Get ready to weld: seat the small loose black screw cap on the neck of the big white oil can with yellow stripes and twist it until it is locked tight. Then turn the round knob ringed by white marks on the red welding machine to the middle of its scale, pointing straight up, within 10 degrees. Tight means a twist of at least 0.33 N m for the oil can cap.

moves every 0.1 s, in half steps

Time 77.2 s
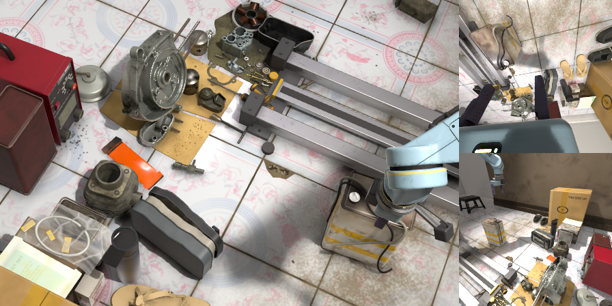C560 R585771373500600500457500410072e648676402

hold
B504500502
B513500506
B526500512
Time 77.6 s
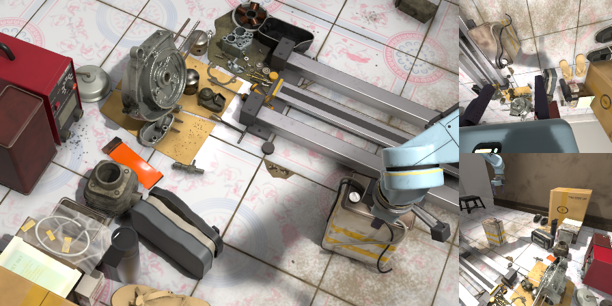C560 R583771373500600500458500409072e646676403

B539500518
B548499523
B556498526
B560497528
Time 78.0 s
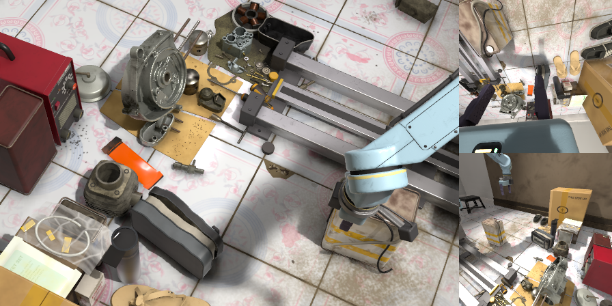C560 R568771371500600500465500406072e630676405

B562495529
B560494529
B554494526
B546494522
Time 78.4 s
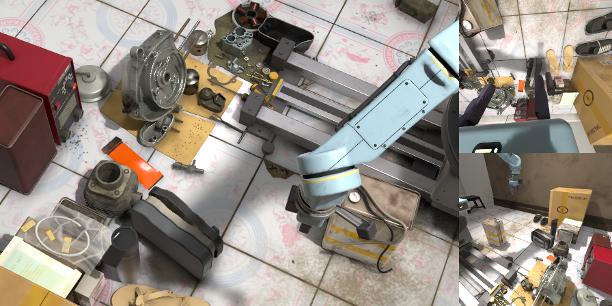C560 R551771370500600500473500404072e609676409

B536494518
B526495513
B513498507
hold
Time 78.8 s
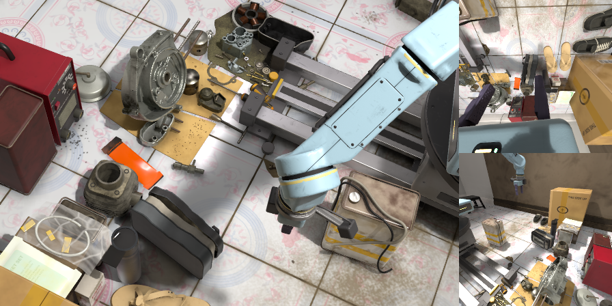C560 R545771369500600500476500403072e600676410

hold
hold
hold
R500504504500498500472
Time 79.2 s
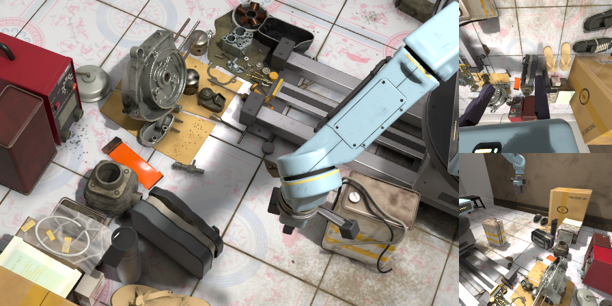C560 R545771369500600500476500403072e600676410

R503518524500492500500
R505538550500484500500
R506556576500472500500
R507570595500464500500
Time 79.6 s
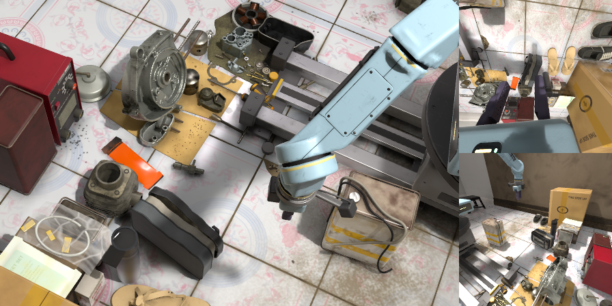C560 R546781382500600500492500400044e597676416

R508572599500460500500
R510576603500456500500
R510576603500454500500
R508574603500454500500
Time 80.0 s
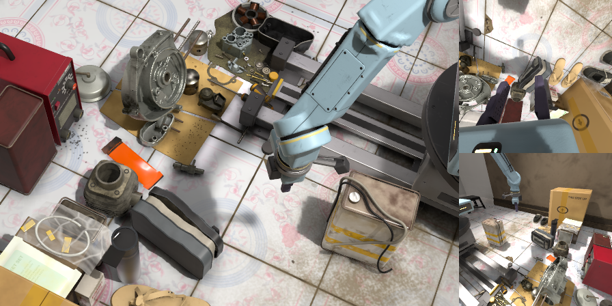C560 R548797404500600500525500403044e589679428

R508574601500454500500
R508574601500454500500
R508574599500454500500
R508576601500454500500
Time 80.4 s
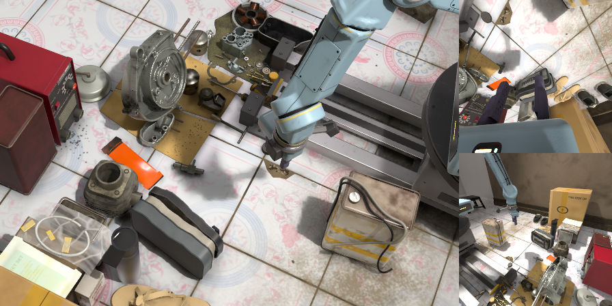C560 R550814426501600500557499418044e581687443

R510578599500454502500
R509582597500454502500
R509586595502456500500
R507590591502460500500
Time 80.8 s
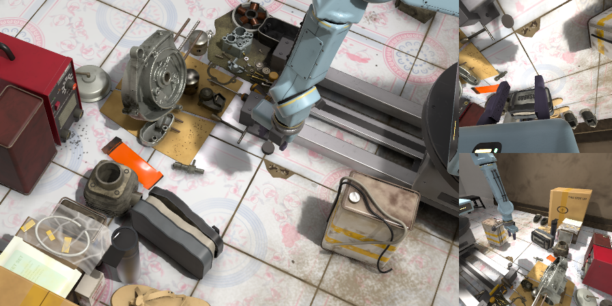C560 R553832447501600500582500442044e575701456

R507594583500466500500
R508598577500472500500
R506598568500484502500
R503590554
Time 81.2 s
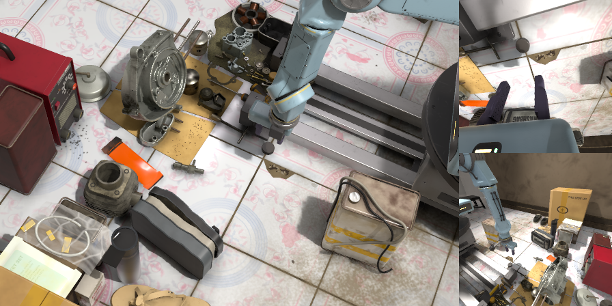C560 R554853463500600500590500457044e571720468

R502576542
R502556528
R501530514
hold
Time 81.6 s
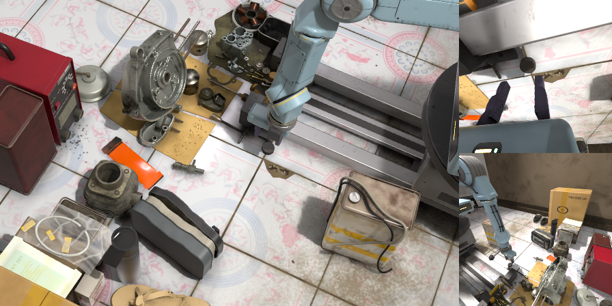C560 R555864468500600500590500457044e571732473

hold
hold
hold
R502512500
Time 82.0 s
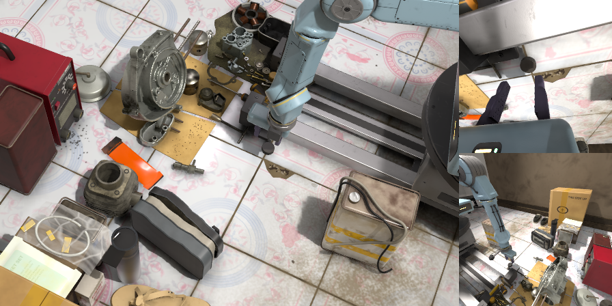C560 R555864468500600500590500456044e571732472

R504526500
R506536500
R504538500
R502532500
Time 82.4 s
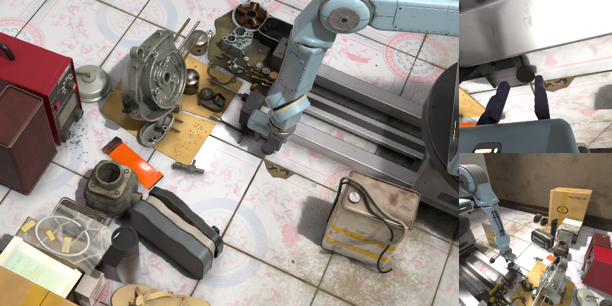C560 R556871468500600500590500456044e571739472

R500526500
R498518500
R498510502
hold
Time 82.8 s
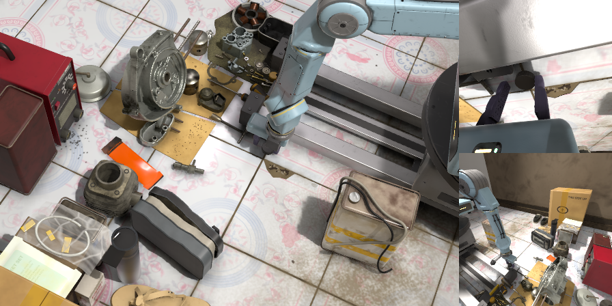C560 R555875468500600500590500456044e572743472

hold
R500500498500498500460
R500500500500498500460
R500500500500500500460
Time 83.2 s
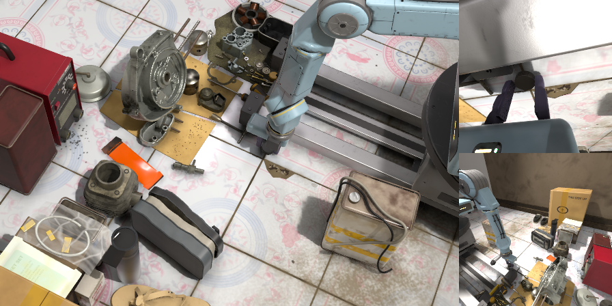C560 R555875468500600500590500457032e572743472

R500500500500500500465
hold
hold
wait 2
R500470498500498500500
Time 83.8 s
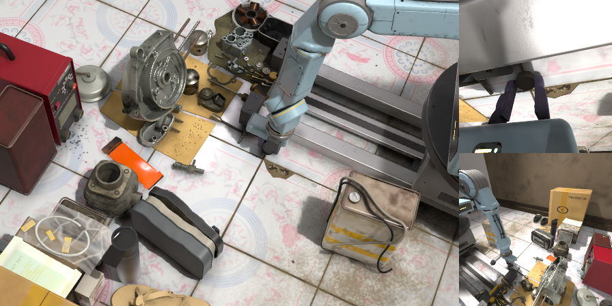C560 R555875468500600500590500457031e572743472

R504438494500494500500
R509412484500482500500
R520400473500468498500
R526394459500460498500
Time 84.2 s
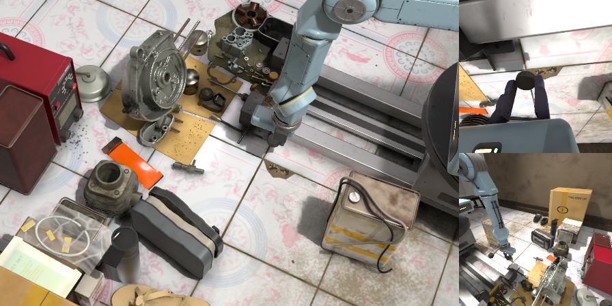C560 R558857464500600500595500470031e570725467

R533396450500456500500
R539402440500454500500
R544408434500452498500
R546412432500452498500
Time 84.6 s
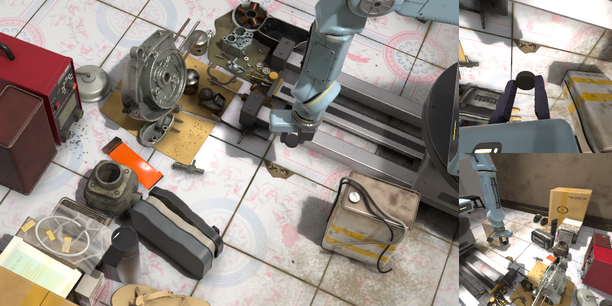C560 R566835452500600500600500504031e574703451

R546414430500452498500
R548416427500450500500
R550420425500450500500
R555428421500452498500
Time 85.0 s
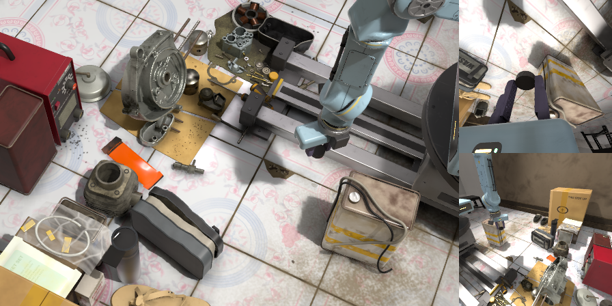C560 R576817436499600500592501540031e584684434

R555436417500456498500
R555452415500460500500
R553470421500466500500
R544488434500474498500
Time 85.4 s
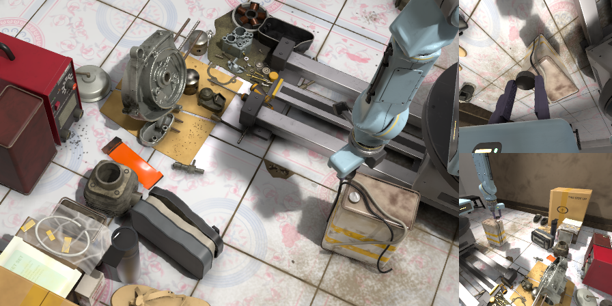C560 R587806418500600500575500566031e596674421

R531500452500482500500
R518504473
R507502490
hold
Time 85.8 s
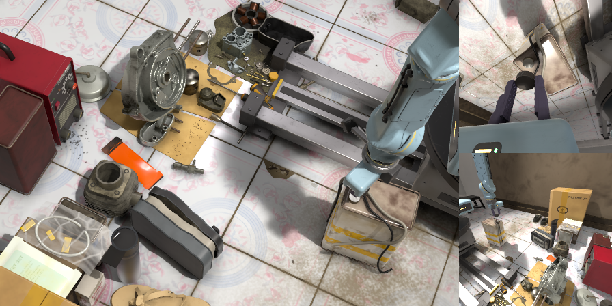C560 R592806411500600500570500572031e600674414

hold
hold
R498516502
R498534504
R498542504
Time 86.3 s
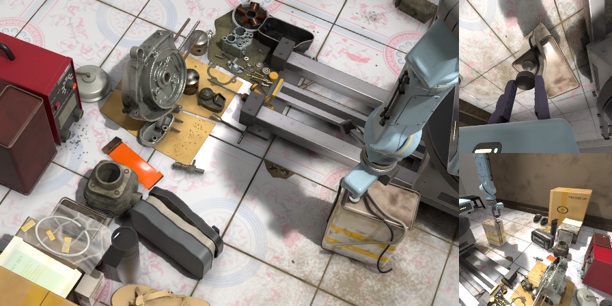C560 R591810412500600500570500572031e600677410

R498540502e503544452
R500530502e502534464
R500518500e501520480
R500510500e501512490
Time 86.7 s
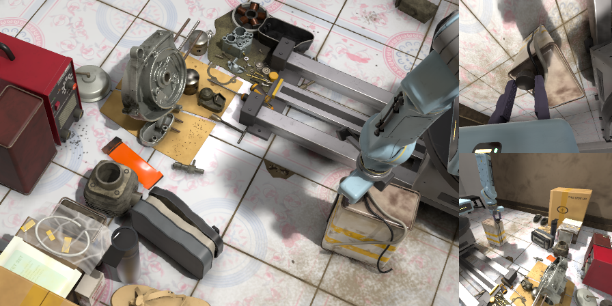C560 R591816412500600500570500572031e600684403

R500508500e500510492
R500506500e500506494
R500506500e500506496
Re500504496
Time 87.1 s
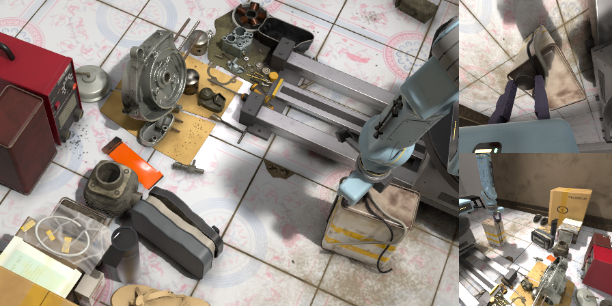C560 R591817412500600500570500572031e600686402

hold
hold
hold
R502504498500516500500
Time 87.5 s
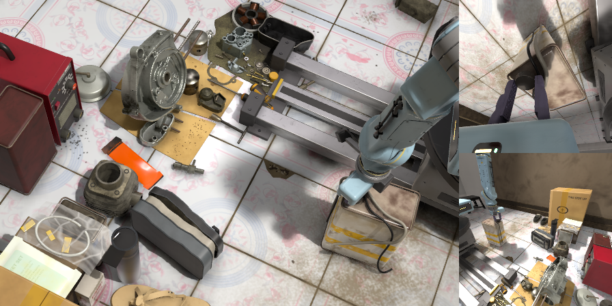C560 R591817412500600500571500571031e600686401

R504504494500536500500
R504504492500556500500
R505504490500572500500
R505504488500584500500
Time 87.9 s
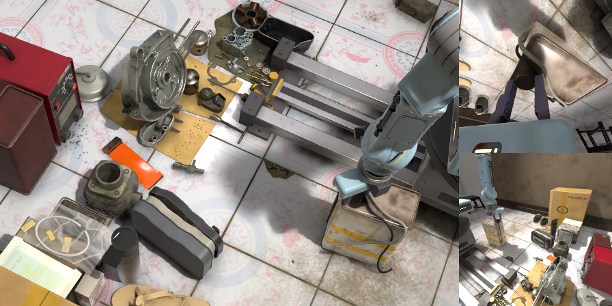C560 R592817411500600500595500532031e598685404

R503504486500592500500
R501504486500592500500
R499504486500592500500
R495504486498594500500
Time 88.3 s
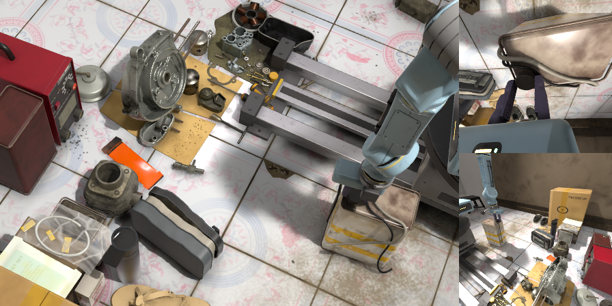C560 R592818408500600500593501464031e597685406

R493504486498594500500
R491504487500594500500
R489504489498592500500
R488504491498594500500
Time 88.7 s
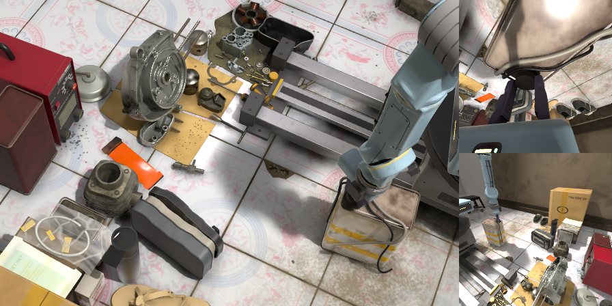C560 R590818406500600500548500412031e595685409

R486504493500592500500
R486504495498592500500
R484504497498594502500
R484504499500594502500
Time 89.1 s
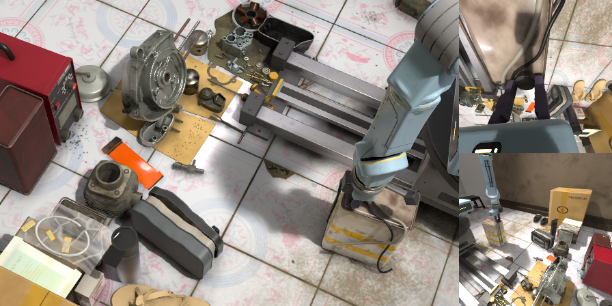C560 R588818405500600501481501402031e594685410

R486504501498592500500
R486504503498594502500
R488504505500594502500
R488504507498594502500
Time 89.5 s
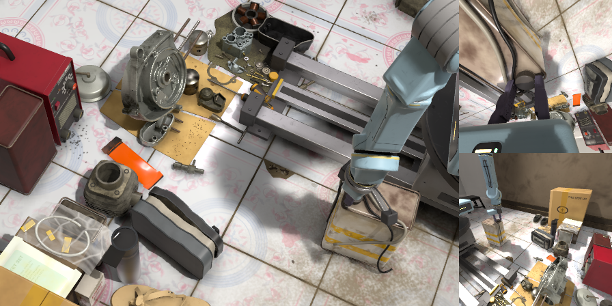C560 R586818407500600501422501437031e593685411

R489504509498592502500
R491504510500588502500
R493504512500584502500
R495504510500578502500
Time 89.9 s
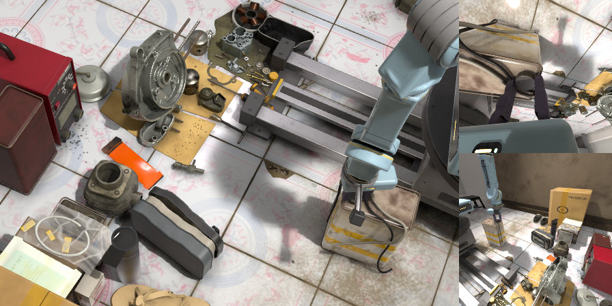C560 R585818409501600500401501490031e592686413

R497504510500568502500
R498504508500560502500
R500504506500550502500
R500504506500542502500
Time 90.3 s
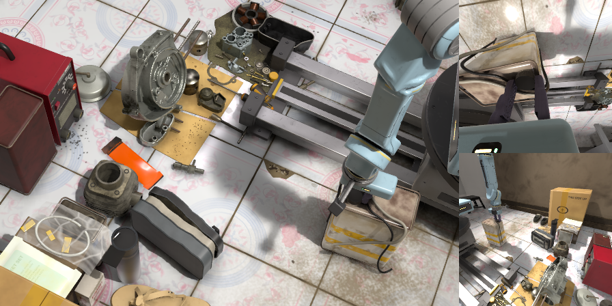C560 R585818411501600500407501537031e590685417

R500504506500540502500
R500504506500536502500
R500504504500530502500e491504514
R498504504502518500500
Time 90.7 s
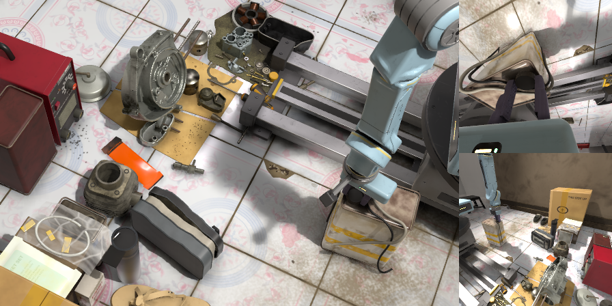C560 R585818411500600500417501556031e588686421

R498504502502510500500
hold
hold
R500500500500500500500
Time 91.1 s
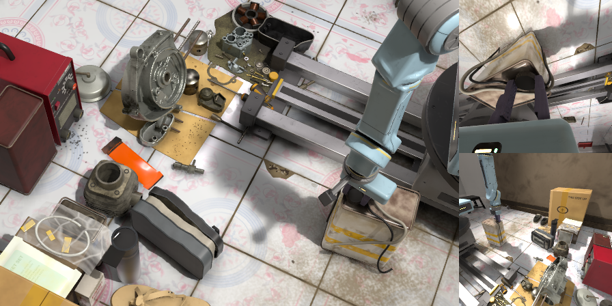C560 R585818411501600500418501557031e589686419

hold
hold
hold
R500500500500502500510
R500500500500502500507
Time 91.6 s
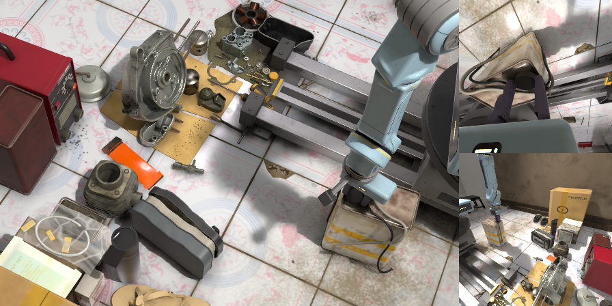C560 R585818411501600500418501558038e589686419

R500500500500500500500
hold
hold
R498494502500502500500
R496486502
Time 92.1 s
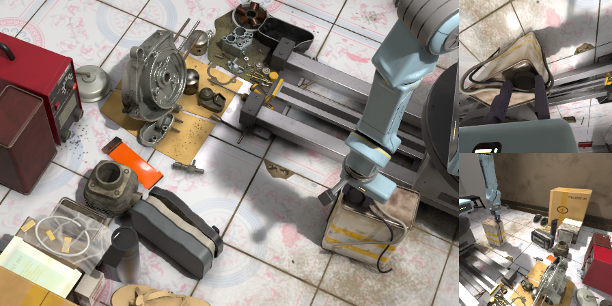C560 R585818411501600500418501558038e589685419

R496462500498492500500
R500438494494478498500
R503434490488454493500
R505448490487434489500
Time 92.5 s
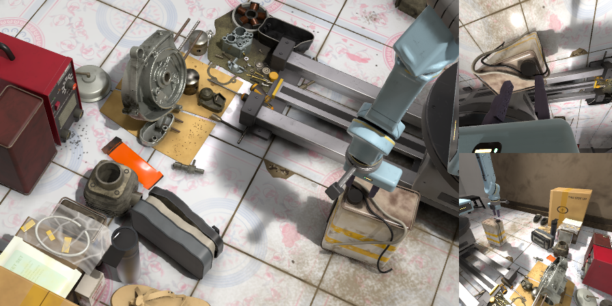C560 R585806410503600495409505542038e598675416

R504468498487426487500
R502480504487420489500
R499490510489420489500
R499494514488422491500
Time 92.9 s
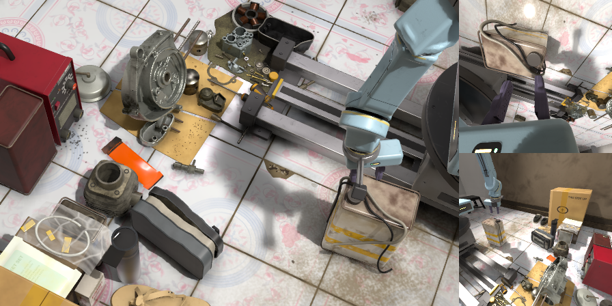C560 R585801411516598491402514484038e598672421

R497498520488422491500
R495500522488426491500
R495500522490434493500
R495500520492448496500
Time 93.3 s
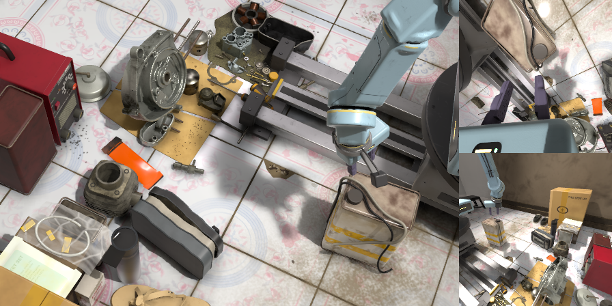C560 R585801416525597494427515434038e594673427

R495502512494468496500
R498502506
R500500502500498500500
hold
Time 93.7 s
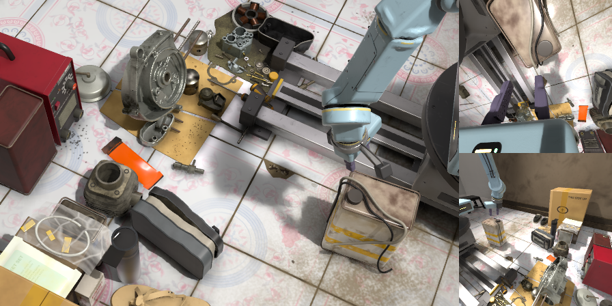C560 R584801417528596495438514423038e593674429

hold
B504499503
B513497510
B525495520
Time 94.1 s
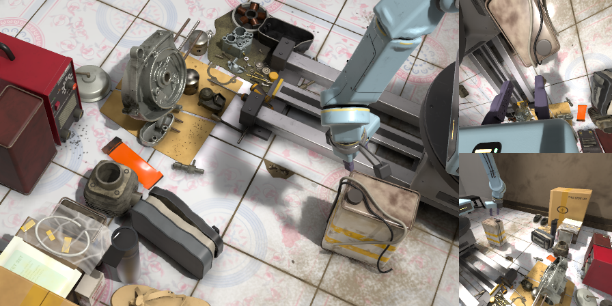C560 R583801417528596496439514422038e591674428

B537492528
B546489535
B552487540
B558483545
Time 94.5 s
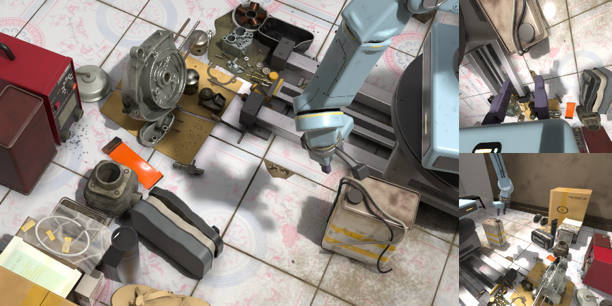C560 R569801415528596499447514417038e577674427

B561480548
B561478549
B559476548
B556475546
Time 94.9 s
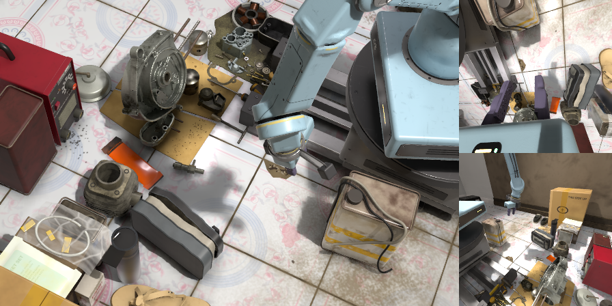C560 R552801414528596503460514410038e558674427

B549476541
B542477537
B533481529
B524485522
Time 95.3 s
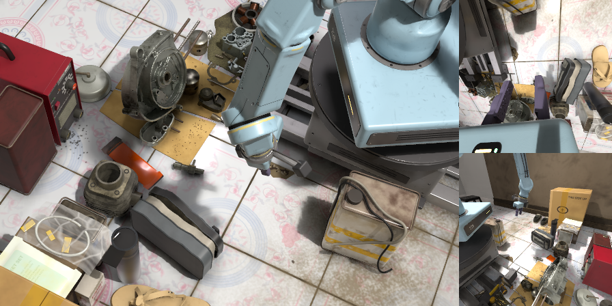C560 R540801413527596506470514406038e544674427

B514490513
hold
hold
R499502502500496500500 B500500500
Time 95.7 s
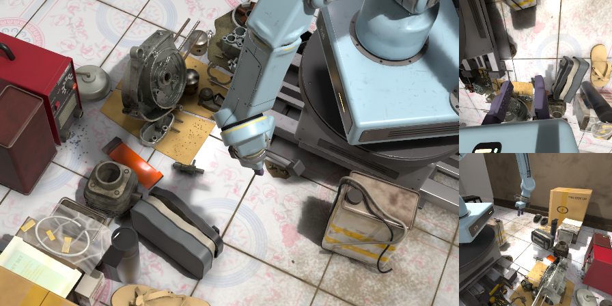C560 R538801413527596507472514405038e542674427

R491510509500478496500
R480518519499458493500
R471526528501442489500
R466532537503430486500
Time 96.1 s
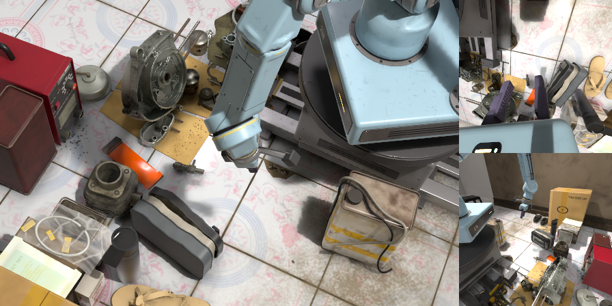C560 R534804417529594515501515401038e537678427

R462532542503424484500
R456532545502422481500
R452532548505424480500
R451530550508426479500
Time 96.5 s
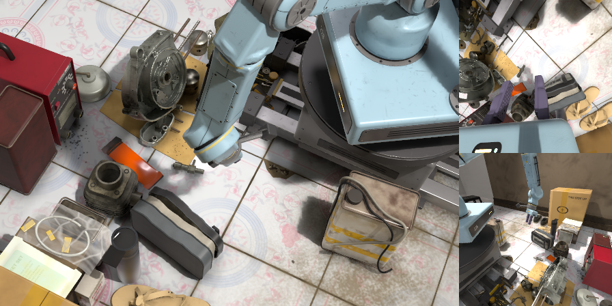C560 R525811427528590534557513419038e531688427

R446530552509424478500
R442528554510426476500
R440526555512428475500
R436524553515428474500
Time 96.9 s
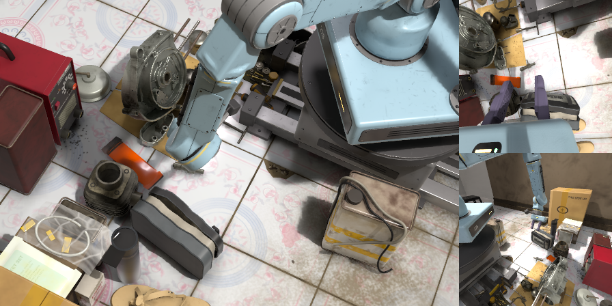C560 R513817439520582553592502462038e525698427

R432524553518428471500
R427522554521428470500
R426520551521430470500
R424518547524434469500
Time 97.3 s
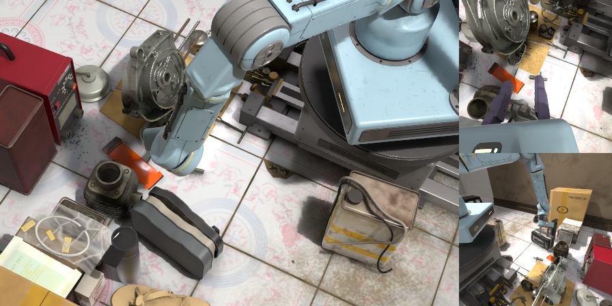C560 R497822451504570571597481514038e522710425

R422516546529434468500
R418516545534434467500
R418514540535438468500
R415512537540438468500
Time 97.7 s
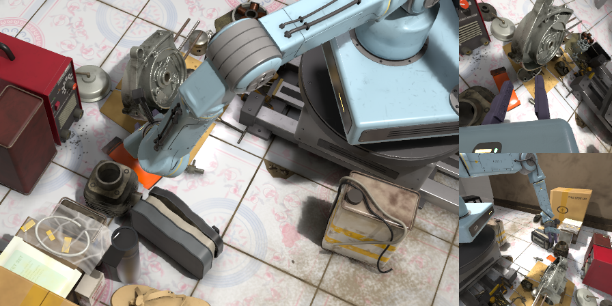C560 R479826461482553583573451548038e522724423

R417510533542442469500
R417510529546444469494
R416508526551446469500
R421506521552450472500
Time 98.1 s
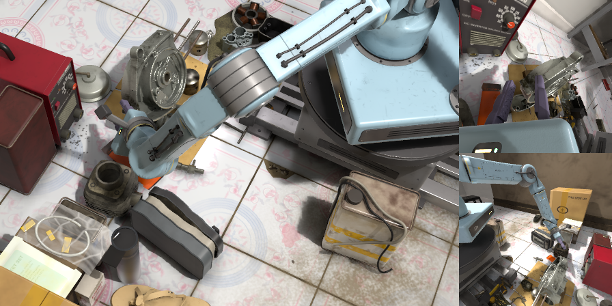C560 R461828468457532584535420548032e523740422

R426506520553454474500
R431508518551460478500
R445510518541470484500
R458510517529480490500
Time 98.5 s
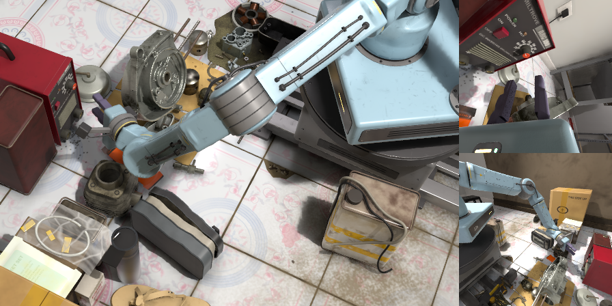C560 R447830473437511577509403522032e524757424

R475504510515490496500
hold
R500500500
hold
hold
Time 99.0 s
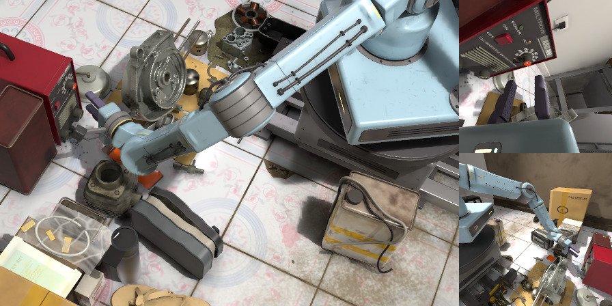C560 R444830474434508575506401516032e524761426

R490502511
R481504522501500498500
R476506526
R473506524
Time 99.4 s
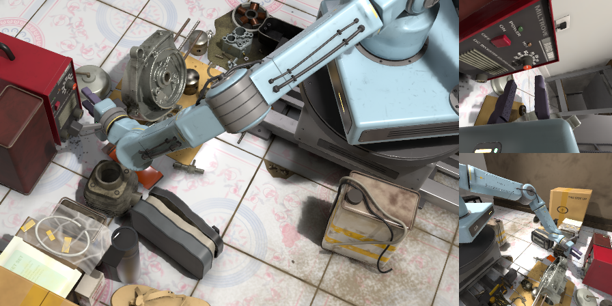C560 R440831478434508575506401515032e522762430

R474506525
R476506526503500499500
R478504518
R481504511
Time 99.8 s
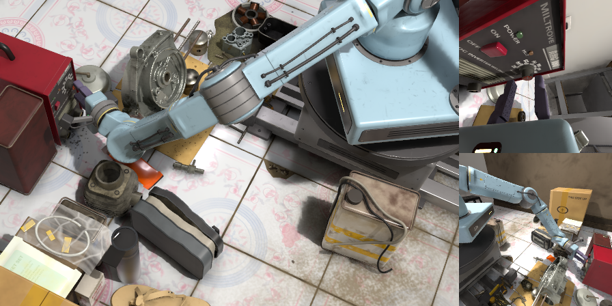C560 R435832483434507575505401514032e520766436

R488504505
R495504502500500500480
R498502499
hold
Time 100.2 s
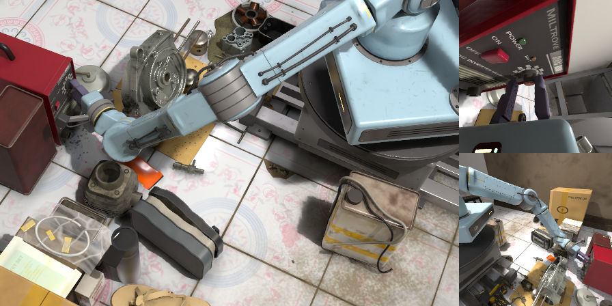C560 R433833484434507575505401514025e519767438

hold
hold
hold
R500500500497500501500
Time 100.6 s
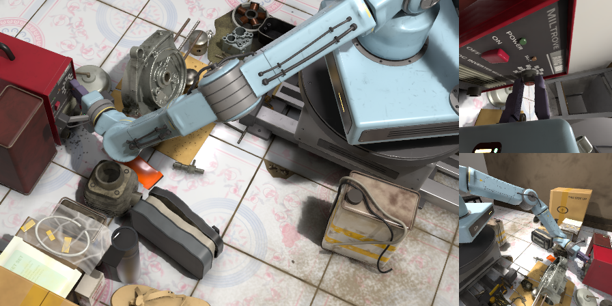C560 R433833484434507575505401514020e519767438

R501500503487500505490
R501500503476500508500
R501502503468500511500
R502502505462500515500
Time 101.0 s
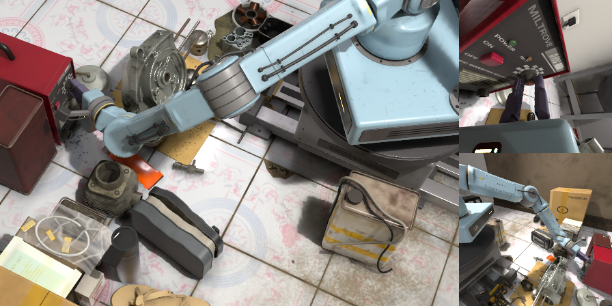C560 R434833484433515573511405530020e518762437

R502502505456500517500
R502502505452500517500
R502504505449500517500
R502504505447502518500e480454513
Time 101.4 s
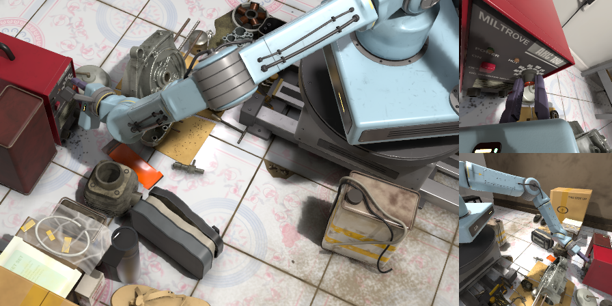C560 R434833485430529566521421557019e516753435

R502506505447502518500
R502506505449502518500e480462523
R502506505454500517500
R502506505457500515500
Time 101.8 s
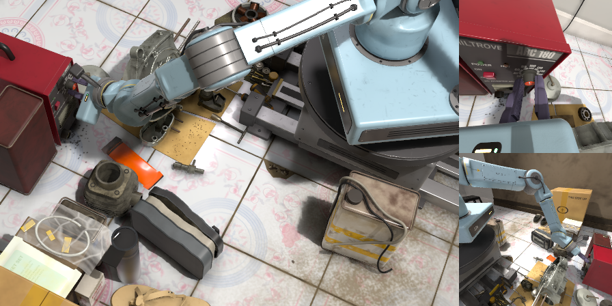C560 R434834485425542550532457584019e512744440

R500506504465502512500
R500504504473502509500
R501504503484500506500
hold
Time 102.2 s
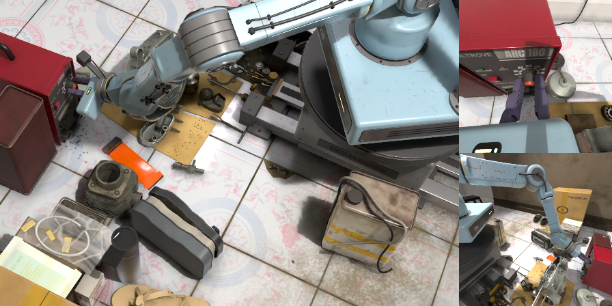C560 R434835485421546541535477591019e509740446

hold
hold
R500500500500500500500
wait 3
R500500500500500500515
hold
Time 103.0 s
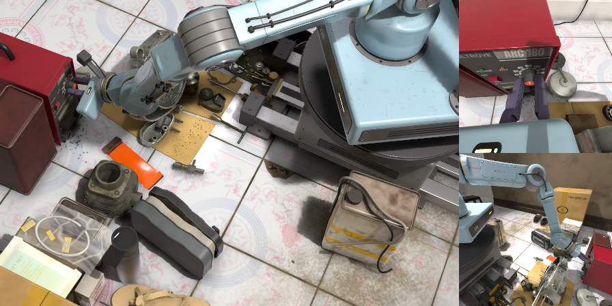C560 R434835485421546541535479591022e509740446

hold
hold
R502500501
R505500503
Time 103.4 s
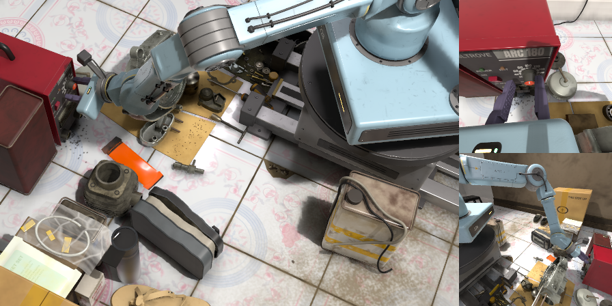C560 R434835485421546541535479591034e509740446

R514498503503500499500
R527492495
R537482483
R547468472
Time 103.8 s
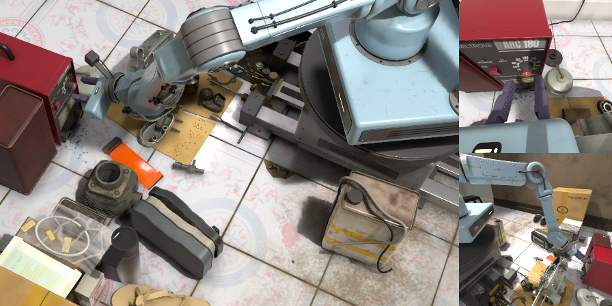C560 R439833485421546541534477591034e510736442

R549456464
R546454460
R536462467
R520478483
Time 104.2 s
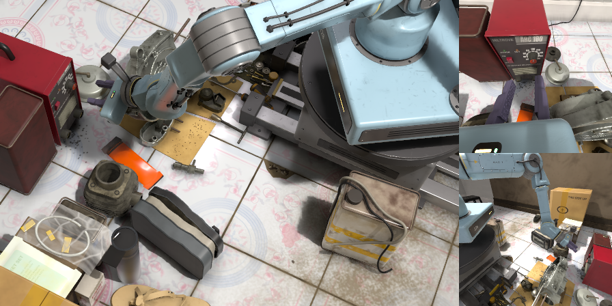C560 R449824476421546541534478591034e515725434

hold
hold
hold
hold
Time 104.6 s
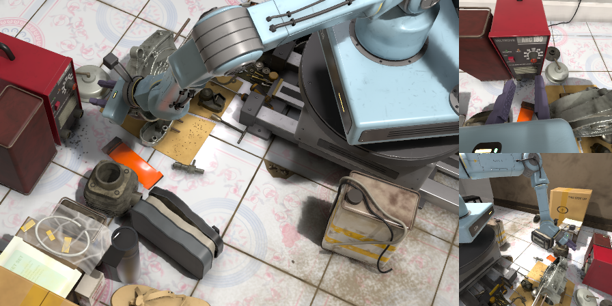C560 R450823475421546541535477591034e515725433

hold
hold
hold
hold
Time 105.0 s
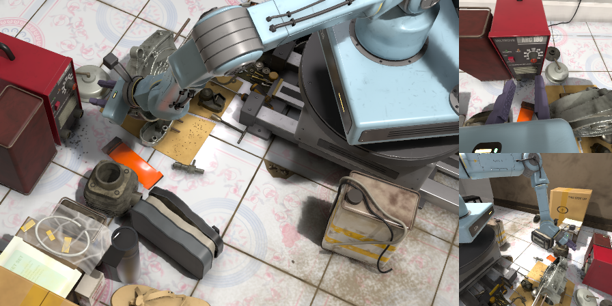C560 R450823475421546541535477591034e515725433

done
